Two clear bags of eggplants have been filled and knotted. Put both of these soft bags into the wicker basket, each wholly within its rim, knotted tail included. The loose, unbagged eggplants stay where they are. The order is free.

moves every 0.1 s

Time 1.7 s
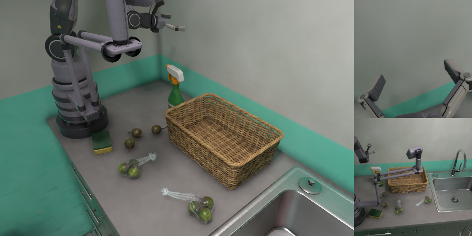C536 R499569503579521558554523419092

R500500500500500500460
R500500496499501503460
R499501491498502508460
R498502485497504513460
R497503481497505516500
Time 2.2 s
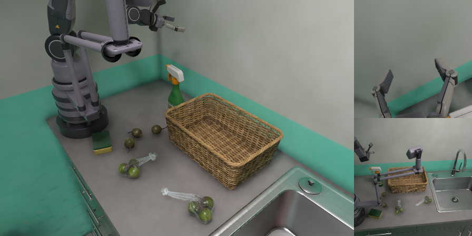C536 R499569499577533554547527416066

R497502478497507517500
R497502476497508518500
R497503475497510517500
R496504475498511516500
R496504474499512515500
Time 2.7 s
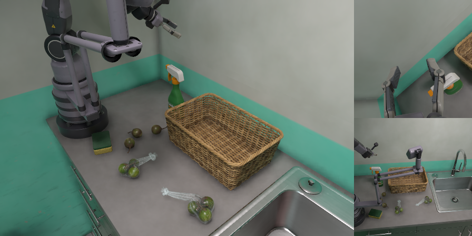C536 R497571486571559539523534409047

R496504474499514514500
R497505475499516513500
R496505476499517511500
R496505477499518508500
R496506477498519507500
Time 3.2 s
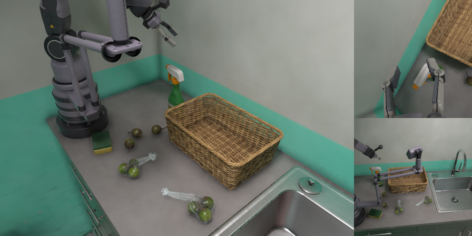C536 R495574472567573517488533406047

R496508479498518506500
R497508480497519505500
R496509481497519505500
R496509481496519504500
R496510481496519504500
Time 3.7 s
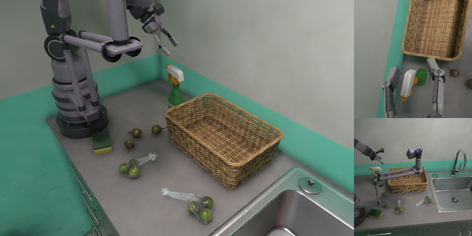C536 R494578461561579490454525415047

R496510481495518503500
R495511480494518503500
R495513480494518503500
R495514480494518502500
R495516479494519501500
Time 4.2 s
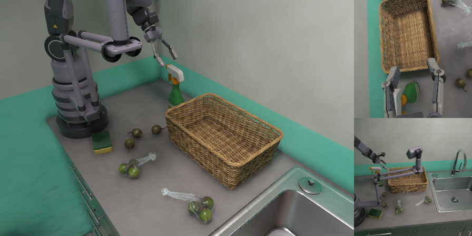C536 R491585451549578462427514433047

R494518478493519501500
R493519477493518501500
R492521477493518500500
R491523475493519500500
R491525475494519501500
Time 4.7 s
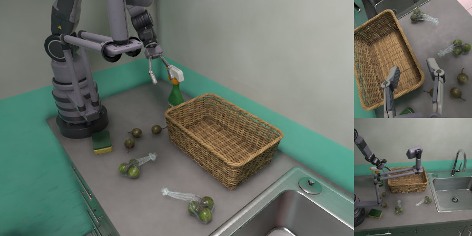C536 R487596438532572439408507461047

R491526474495519501500
R491528474496519501500
R490529474497519501500
R490531473498519501500
R490533473499519501500
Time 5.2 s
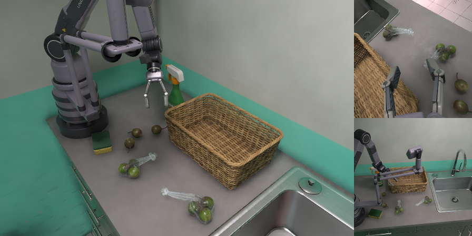C536 R483612423506569428400504495047

R490534474500519500500
R490536475502520500500
R491535477504519500500
R492533481505516499500
R493530485505513499500
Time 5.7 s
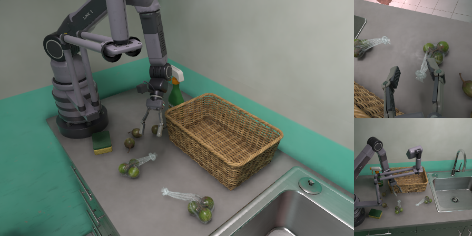C536 R478630411483573434404503528047

R495526489504510499500
R497518493503507499500
hold
hold
hold
hold
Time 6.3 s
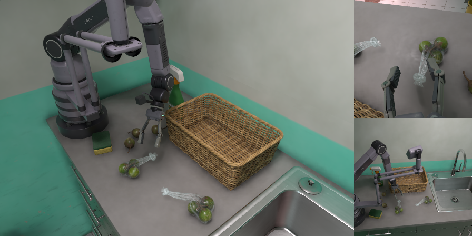C536 R477636409478575438407503536047

R500503500502504499500
R499506501503509498500
R498509501504513498500
R497510501505515498500
R497513501505516497500
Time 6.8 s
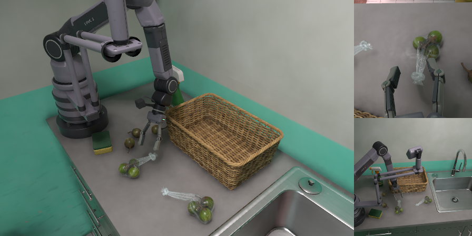C536 R476639409470579447415503552047

R497515501505517497500
R498518500504516497500
R498520500504514498500
R499523501504511498500
R500525500504510498500
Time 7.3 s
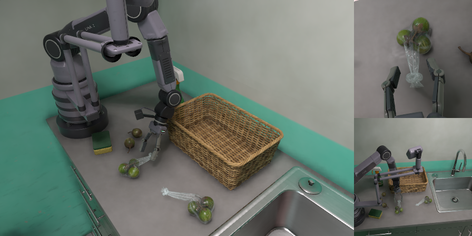C536 R475650410462585463432501573047

R500523499503507499500
R500518500502505499500
R501510500
hold
R500500500
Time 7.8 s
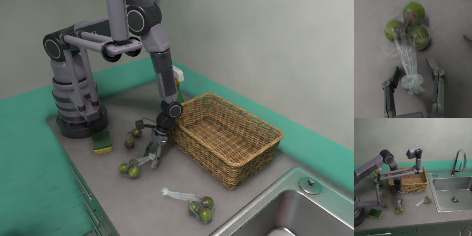C536 R475657409460586469438500578047

hold
R500499500500500500460
R500499500500500500460
R500500500500500500460
R500500500500500500460
hold
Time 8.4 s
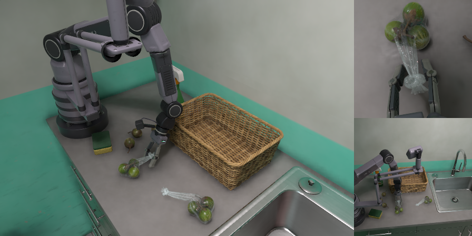C536 R475657409460586469438500578025

R500500500
hold
hold
hold
hold
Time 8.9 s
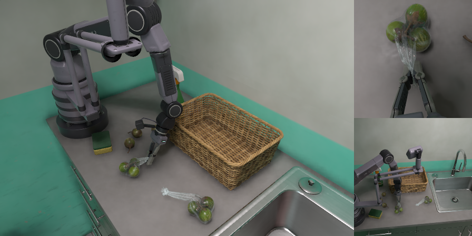C536 R475657409460586469438500578002

hold
hold
hold
hold
hold
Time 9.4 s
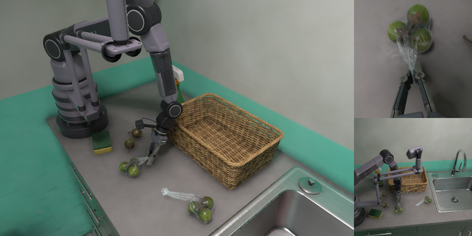C536 R475657409460586468438500578001

hold
hold
hold
hold
hold
hold
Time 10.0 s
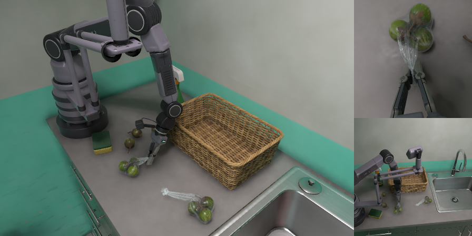C536 R475657409460586468438500578002

hold
hold
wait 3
R498487496499497504500
R498473491498494507500
R500461488497491509500
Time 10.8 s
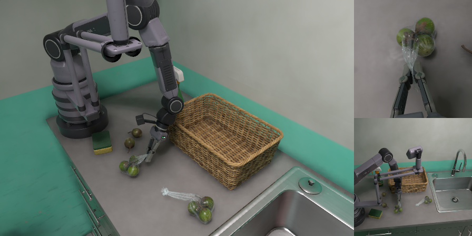C536 R475650407457583465434497575002

R504454488497488510500
R510449489498486509500
R515448491499485507500
R520450494499484503500
R523453496499483501500
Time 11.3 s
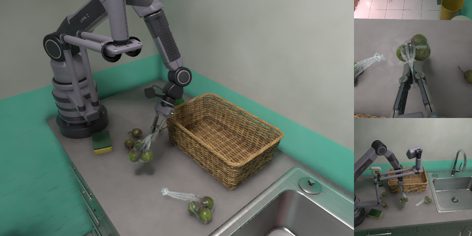C536 R482623402460577450417491554002

R526455498499482500500
R529458500498482498500
R530462502496482497500
R532466504494482496500
R533471506494483496500
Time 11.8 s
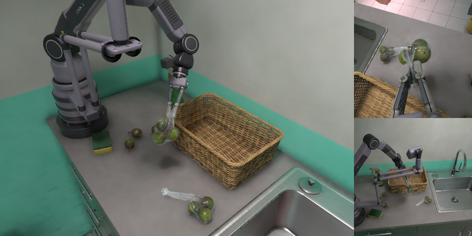C536 R498603404482574435403498524002

R535475508495483496500
R536481509495483496500
R538486511495482496500
R541495513496482497500
R542505514496482497500
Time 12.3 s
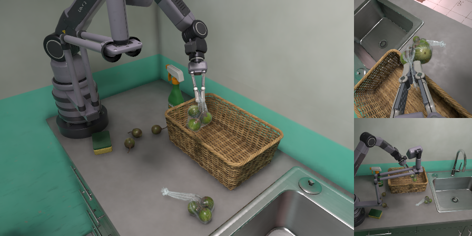C536 R518596410509569428400505492002

R540518515496482498500
R538529515496483499500
R530539510497486500500
R521546506498488501500
R512550504498490502500
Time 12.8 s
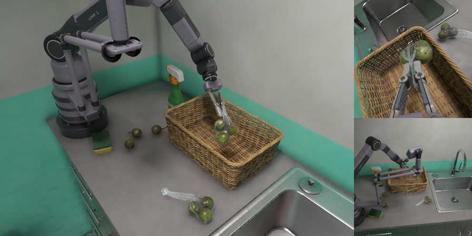C536 R534615415528565429406504466002

R506551504498493503500
R502546504498496502500
R499540506499498501500
R497534508
R497529510
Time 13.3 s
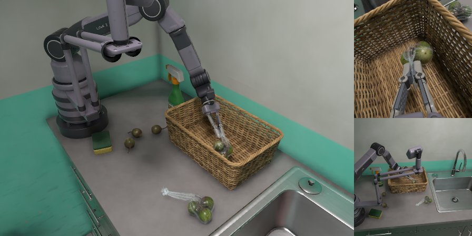C536 R535636418530564430408500461002

R497526510
R496526510
R496522508
R497516506
R498509503
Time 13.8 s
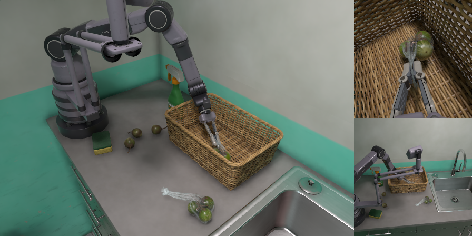C536 R533648423530564430408500461002

hold
R500500500
hold
hold
hold
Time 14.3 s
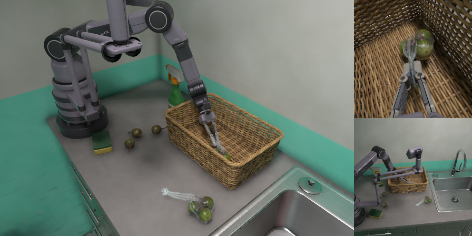C536 R533648423530564430408500461002

hold
R500500500500499500536
hold
hold
hold
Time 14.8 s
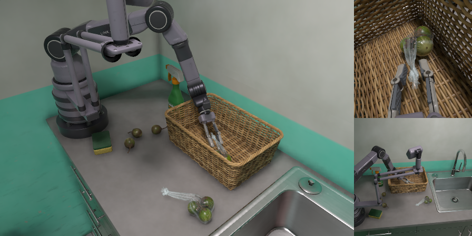C536 R533648423531564430408500460027

hold
hold
hold
hold
hold
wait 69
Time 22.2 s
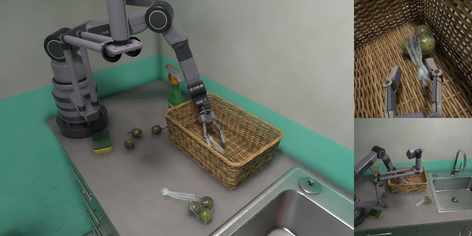C536 R533648423531564430408500460042

R497488508502500503513
R494475516504499505500
R492465523506498507500
R489462528506497508500
R487461532505496508500
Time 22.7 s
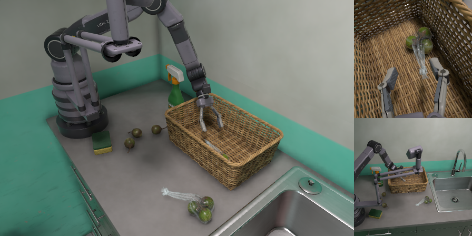C536 R529635432526572436410495457055

R485463534504496507500
R482465535502496504500
R480467536501495501500
R479469537499495499500
R478470538498495498500
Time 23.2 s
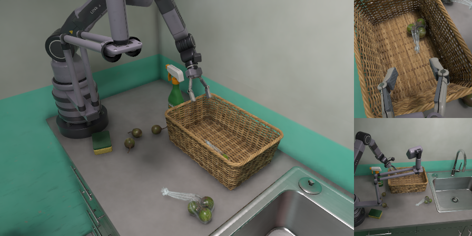C536 R519617451528575440414491449055

R477473538498495496500
R476475538497495495500
R476476539497496495500
R476477538497496495500
R477480536498495495500
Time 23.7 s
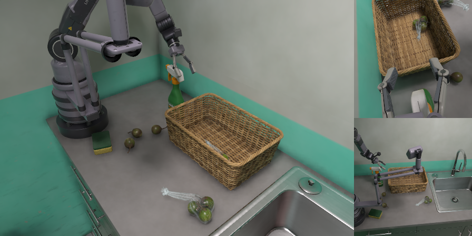C536 R506603472540569439419496442055

R480483532498495495500
R483485528498496495500
R487489521499498496500
R492494512
R497498504500499500500
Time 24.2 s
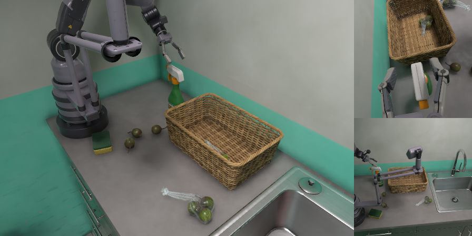C536 R497596484548564440422500437055

hold
R501500500500500500500
R501502500500500500495
R500512499500501500500
R499523498
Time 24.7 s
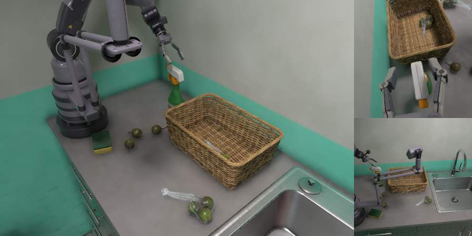C536 R497598484548564440422500437050

R499527498500501500500
R500526499
R500522500
R500517500
R500509500
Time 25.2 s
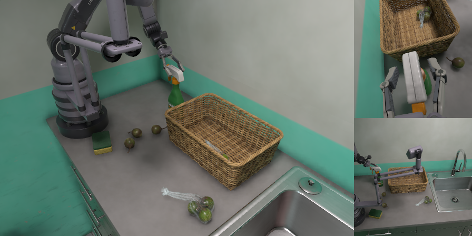C536 R497610484548564440421500438050

hold
hold
hold
R500500500500500500460
R500500500500500500460
R500500500500500500460
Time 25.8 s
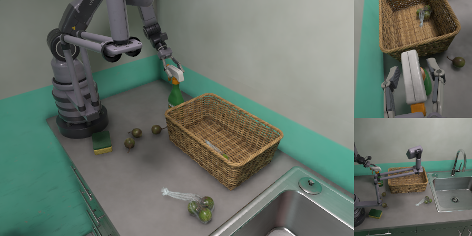C536 R497611484548564440421500438044

R500500500500500500460
R500500500500500500464
hold
hold
hold
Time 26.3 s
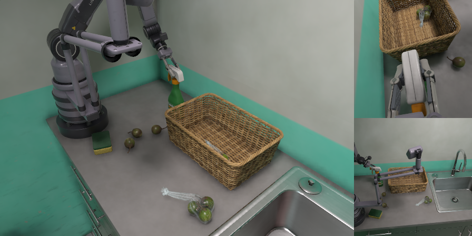C536 R497611484548564440421500438024

hold
hold
R501486500499499501500
R502471500499497502500
R504457499498496502500
R505448497497497503500
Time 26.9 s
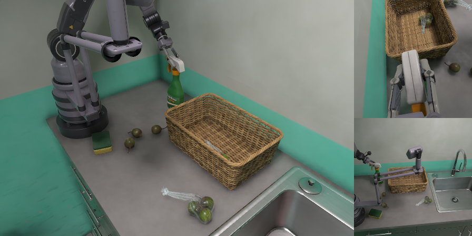C536 R498598483547565440424495435024

R508444493496498505500
R512445490495499506500
R517449484493500507500
R521453477491502508500
R524459471490503508500
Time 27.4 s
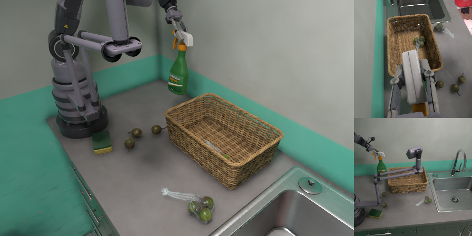C536 R507571475537563432425477438024

R527463466489504507500
R528469462490505506500
R528473459491506506500
R527475456493507506500
R525478454494508505500
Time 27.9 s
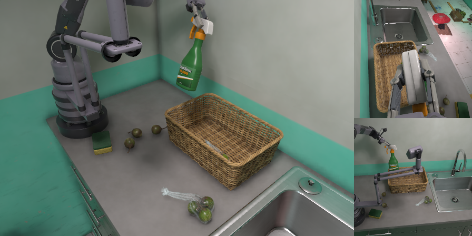C536 R522556453522555419422460452024

R523480452495509503500
R521481451496511503500
R519483450498515502500
R516485449499517501500
R513488451499518500500
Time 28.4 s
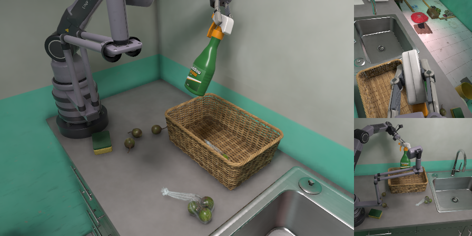C536 R532548427498552415414455474024

R511491455499518500500
R507494460499518500500
R503497463498516500500
R500501466498513500500
R497503469498511500500
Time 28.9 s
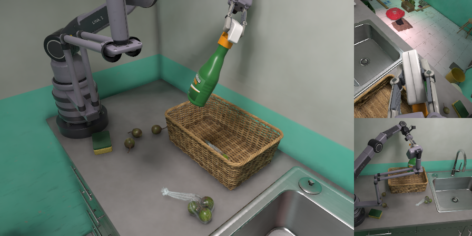C536 R534547406473552419411455501024

R491510466497511500500
R486518460497511499500
R485524457497511496500
R486530458497512492500
R488532463496513489500
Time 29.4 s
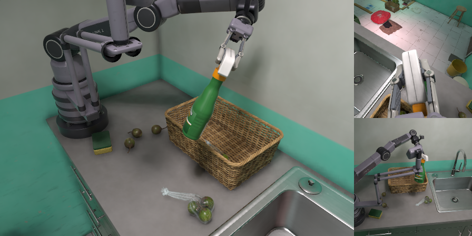C536 R528560384461551423409465523024

R491531470496513488500
R493529476495512487500
R495528480494512487500
R496528483493511487500
R497528486493511487500
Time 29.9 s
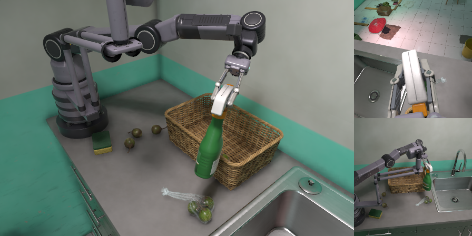C536 R526576372458554427411492545024

R497528488492511487500
R497528491491510487500
R497529492491510488500
R497530494490510488500
R497531495489510488500
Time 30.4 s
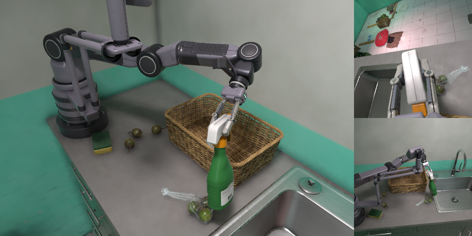C536 R525592367457552426423522560024

R496532497490510488500
R495531500491508489500
R495529502492507490500
R495525502493505492500
R495520502495503493500
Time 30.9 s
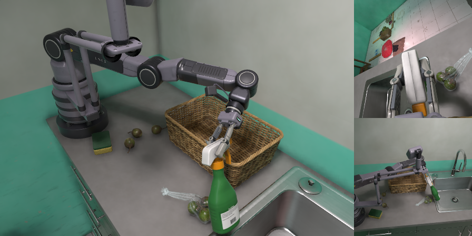C536 R523608367453549427438542567024

R496512502497501495500
R497503502
hold
R498499502498498498500
hold
R496499504
R492499508499498498500
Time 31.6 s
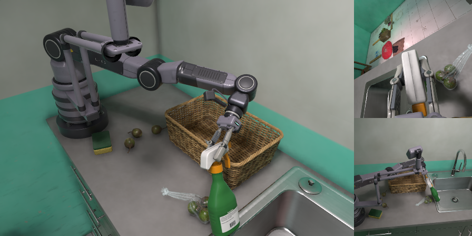C536 R522610367452550428441543568024

R487499513500498499500
R483498516500496499500
R477497520501494499500
R469497528502494500500
R460497537504494501500
R451496546506494502500
R442496556508494503500
R433495565509494504500
R424495575511494505500
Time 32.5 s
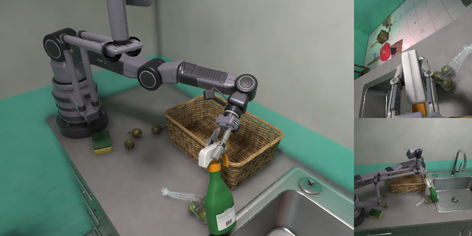C536 R521610369450550430442541571024

R414495584513494506500
R411494586513490503500
R406493588512487501500
R397493598514487502500
R388493607516487503500
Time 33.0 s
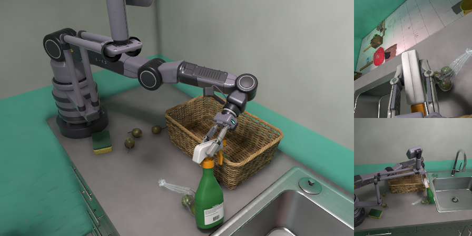C536 R519611372444550434444536575024

R382492614517487504500
R381492614516485502500
R382489609514483499500
hold
hold
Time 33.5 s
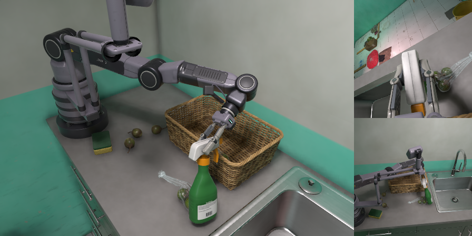C536 R517611374440551438446531578024

R500499500499500500500
hold
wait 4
R501499500
R502498500
R504497499500499500500
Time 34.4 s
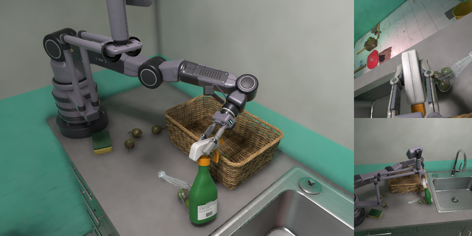C536 R517611374440550438446531578024

R505496499500497499500
R504497499
R503498500
R503496501499498500500
R503497502500497500500
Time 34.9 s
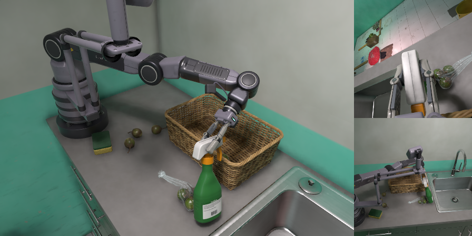C536 R519610374443552436443531576024

R500498503500496499500
R497497505500496499500
R493497508500495499500
R489497511500494497500
R483498514499493497500
R475498519500492496500
R468498525
R459498531500491496500
R451498537501490496500
R443498542
R436498547501490495500
R430498551
R426498554
R423498556
hold
R422498556
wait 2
R440498544501492496500
R456499532500494497500
R466499525500495498500
R473499520500496498500
R479499516500497499500
R486499511500498499500
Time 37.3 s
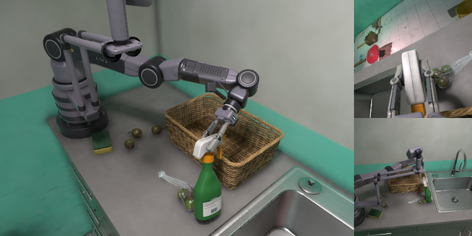C536 R519610375443552436442529576024

R493499506499499500500
R499499501
R504498496499498499500
R504497495
R500497497501499501500
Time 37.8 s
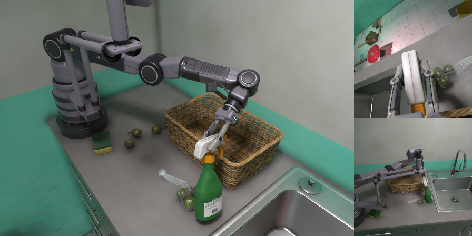C536 R520609374443552436441529575024

R499497498503499502500
R498497499504498503500
R497496499504498503500
R496497500504498504500
R495498500505499505500
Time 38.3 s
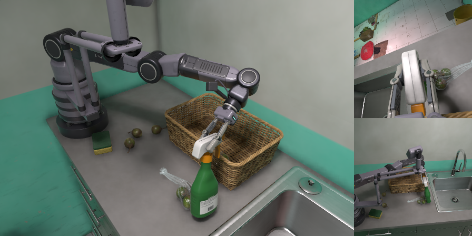C536 R518608374443554439437519576024

R496499501506499505500
R496498503507499505500
R496499506507498506500
R495498506506498507500
R495499506506499506500
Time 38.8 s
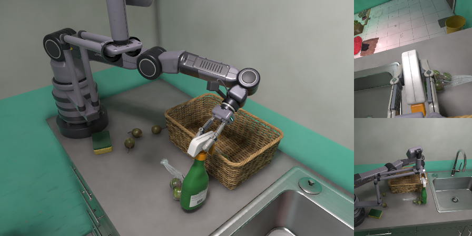C536 R516608375438555444434503575024

R494499507506499505500
R492500508506500505500
R491499509505500504500
R493499508504500502500
R494498507502500502500
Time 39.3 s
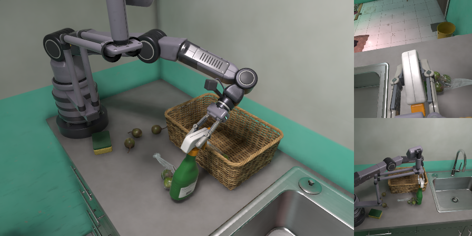C536 R512608379434555449434491575024

R497499505
hold
R500499501
hold
hold
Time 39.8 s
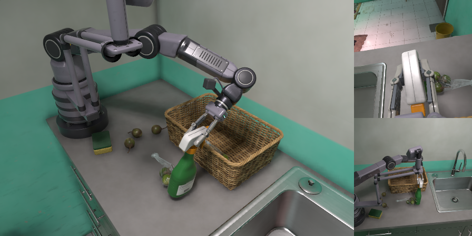C536 R511608381434555449434490575024

R502487500500496501500
R504474502499492501500
R502461509498488501500
R497454518499484501500
R494451528501482502500
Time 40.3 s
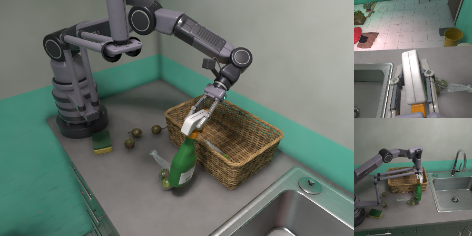C536 R511594384443553438423490563024

R491454534503483503500
R490459539503483503500
R491463543502483503500
R493469548501483501500
R494475550501484500500
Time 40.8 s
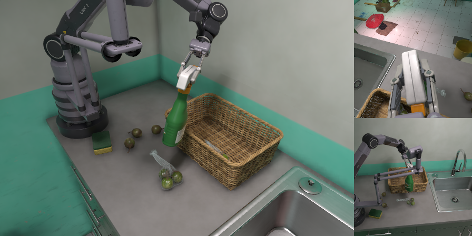C536 R506574406464554424407485534024

R495482550501486499500
R495486553501486498500
R493490553502485497500
R492493553502485496500
R492496554502485496500
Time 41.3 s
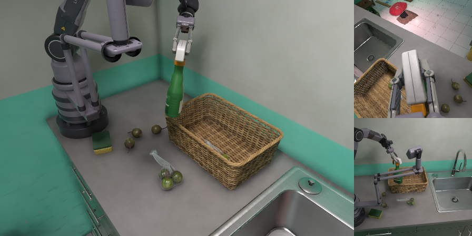C536 R502567433489558420401490507024

R491498554503485496500
R489502553504484497500
R489507552504484497500
R489514552504483497500
R491521548504483498500
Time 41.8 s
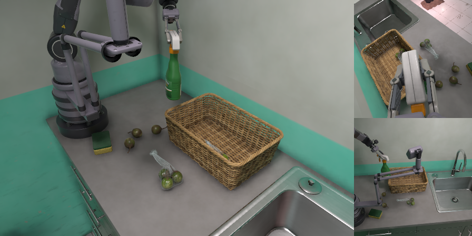C536 R497570461517564425403497476024

R494531542503483498500
R497539535502484498500
R500545527501486499500
R503548522501487499500
R504545516500489500500
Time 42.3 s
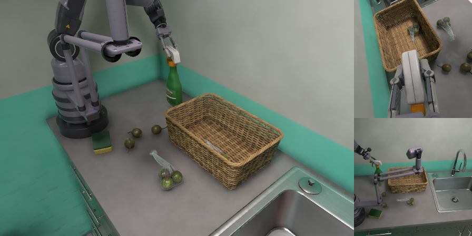C536 R495591479539565435413502450024

R504541512499491501500
R503535509498493501500
R503528507498494501500
R502520504499496501500
R502514503499497501500
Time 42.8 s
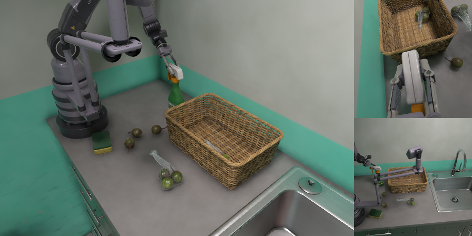C536 R497608483546564439420500440024

hold
R500501501
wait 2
R500499500
hold
R500499500
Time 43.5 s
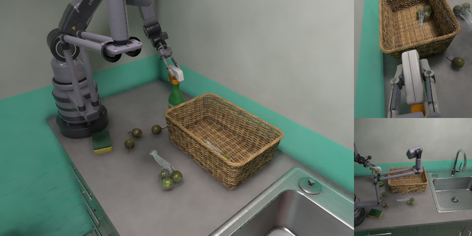C536 R497611484547564440421499438024

hold
R500500500499500500531
hold
hold
hold
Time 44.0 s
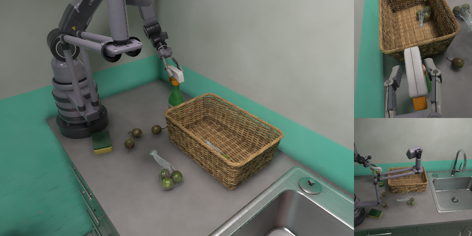C536 R497610484547564439421499438044

hold
hold
hold
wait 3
R503487496
R506475489499499500500
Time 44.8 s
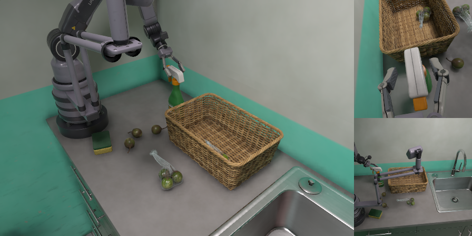C536 R498609483547564439421499438055

R508474474498498502500
R506480460497497504500
R500492451497497505500
R494504448497496506500
R488512449497496506500
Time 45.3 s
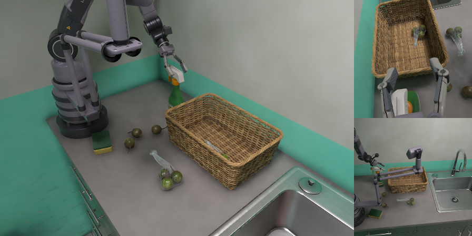C536 R499601463546564439425490434055

R485516449498497506500
R484518451498497506500
R483519452499496506500
R482521452499496506500
R482524454499496505500
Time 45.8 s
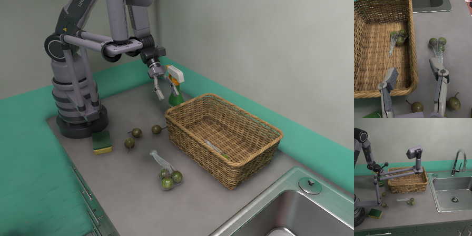C536 R491611436542568440432480430055

R482527458499496505500
R483530460500496504500
R486532468499497503500
R490534475499497502500
R494532483498498501500
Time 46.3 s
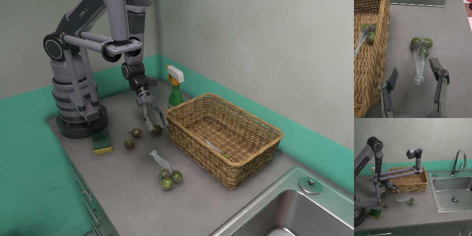C536 R483628417542570442438475426055

R497527490
R499516496
hold
R500500500
hold
R500502500499500500491
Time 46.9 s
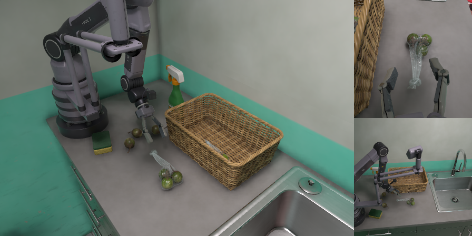C536 R483635414542569441438474426055

R500511499498500499500
R500522498497500499500
R499530497496500499500
R498532496497500499500
R496529496498500499500
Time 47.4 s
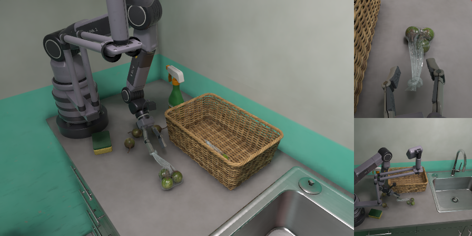C536 R482647413543565437438471427046

R496525496
R496519497
R497514497
R499508499
R499503500
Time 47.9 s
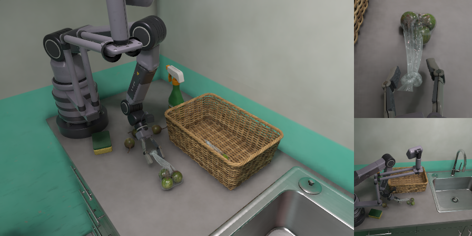C536 R481656411543564437437471428046

hold
R500500500
R500500500500500500460
R500500500500500500460
R500500500500500500460
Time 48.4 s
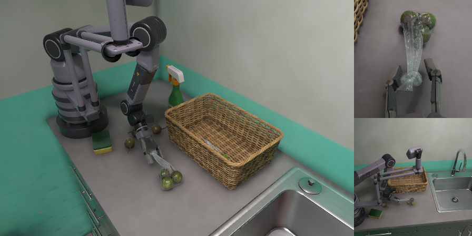C536 R480656411543564437437471428036

R500500500500500500461
hold
hold
hold
hold
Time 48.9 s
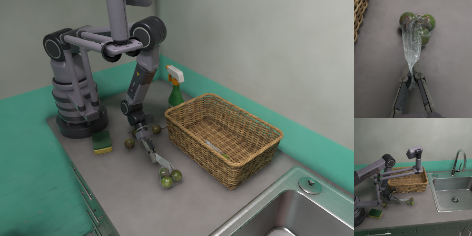C536 R480656411543564437437471428001

hold
hold
hold
hold
hold
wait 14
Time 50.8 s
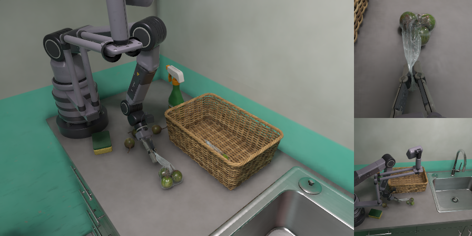C536 R480656411543564437437471428001

hold
hold
hold
hold
hold
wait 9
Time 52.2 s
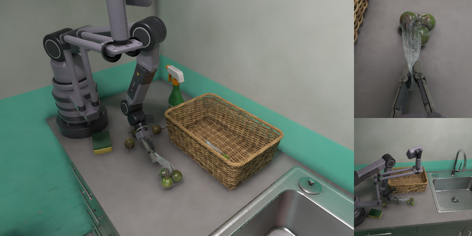C536 R480656411543564437437471428001

hold
hold
hold
hold
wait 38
R502486499
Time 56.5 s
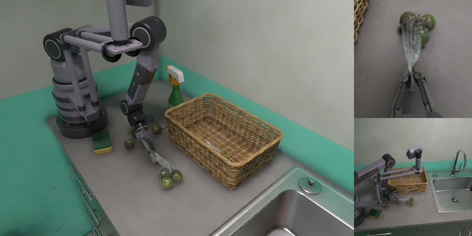C536 R480656411543564437437471428001

R504471498501500499500
R506458497501501498500
R508451497501501497500
R511448496502501497500
R512447495502501497500
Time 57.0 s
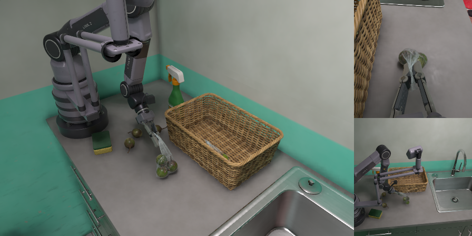C536 R484634410545564438436475428001

R513447495501502497500
R515446495501502497500
R518447496501503496500
R520448498501503496500
R523451499500503496500
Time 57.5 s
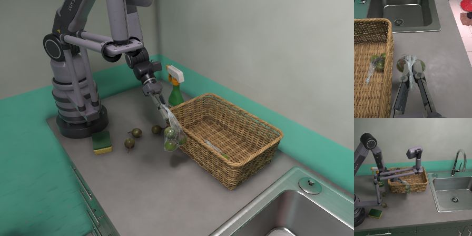C536 R493606408546563437431481430001

R528453501500503496500
R536460505501504495500
R542471510502504495500
R548487514503503496500
R550501516504502497500
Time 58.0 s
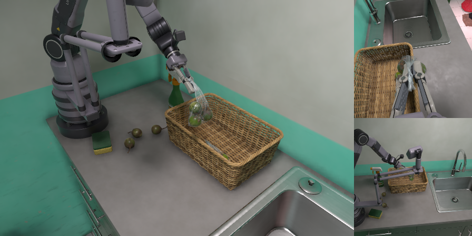C536 R513588412547561436426488434001

R549513517504502498500
R547521518504502498500
R545526517504501497500
R543529516503501497500
R540534515503501497500
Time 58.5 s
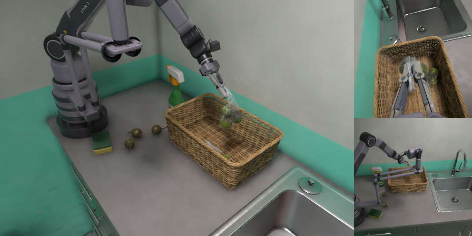C536 R538600421547564439423496436001

R536537514502501497500
R528542511502501498500
R519545506501501499500
R508543502
R499538501500501500500
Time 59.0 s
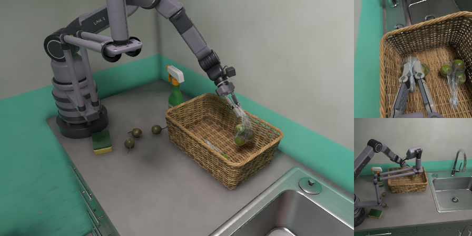C536 R550622426548564440422500437001

R494534503
R494530507
R494528509
R493528509
R492528509
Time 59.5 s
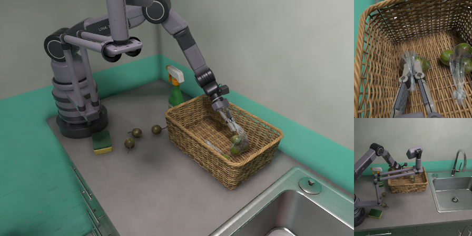C536 R547638429548564440422500438001

R493526509
R494522508
R495517505
R497509503
hold
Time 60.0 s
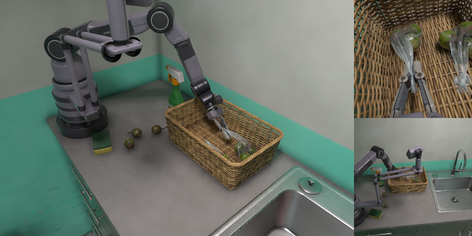C536 R544649433548564440422500438001

hold
hold
hold
hold
R501500500501500500536
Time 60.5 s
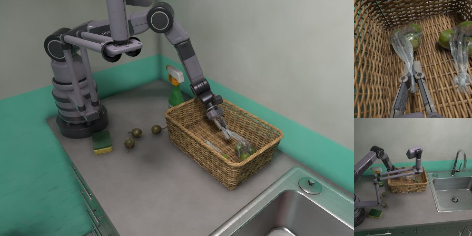C536 R544648433548564440422500438001

hold
hold
hold
hold
hold
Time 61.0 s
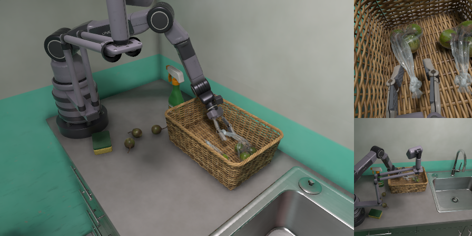C536 R545648433548565440422500438039

hold
hold
hold
hold
hold
hold
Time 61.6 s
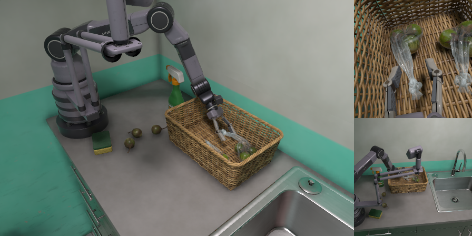C536 R545648433548565440422500438042

R498488502
R497475504
R496465505500500501500
R495460506
R495457507501500501500
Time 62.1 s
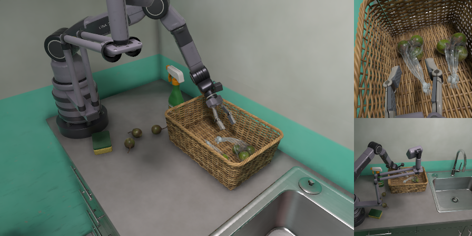C536 R543635435547565440422500438042

R495457507
R495461506501500501500
R495466506
R496471505501500500500
R497476504501500500500
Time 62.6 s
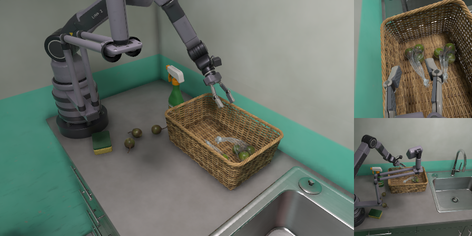C536 R540615438546567442422500438042

R499486502
hold
R500500500
hold
hold
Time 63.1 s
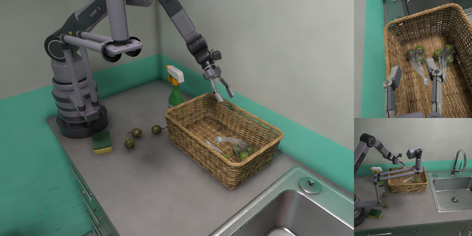C536 R540612439546567442422500438042

hold
hold
hold
hold
hold
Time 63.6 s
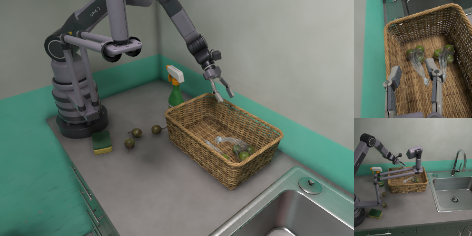C536 R540612439546567442422500438042

done
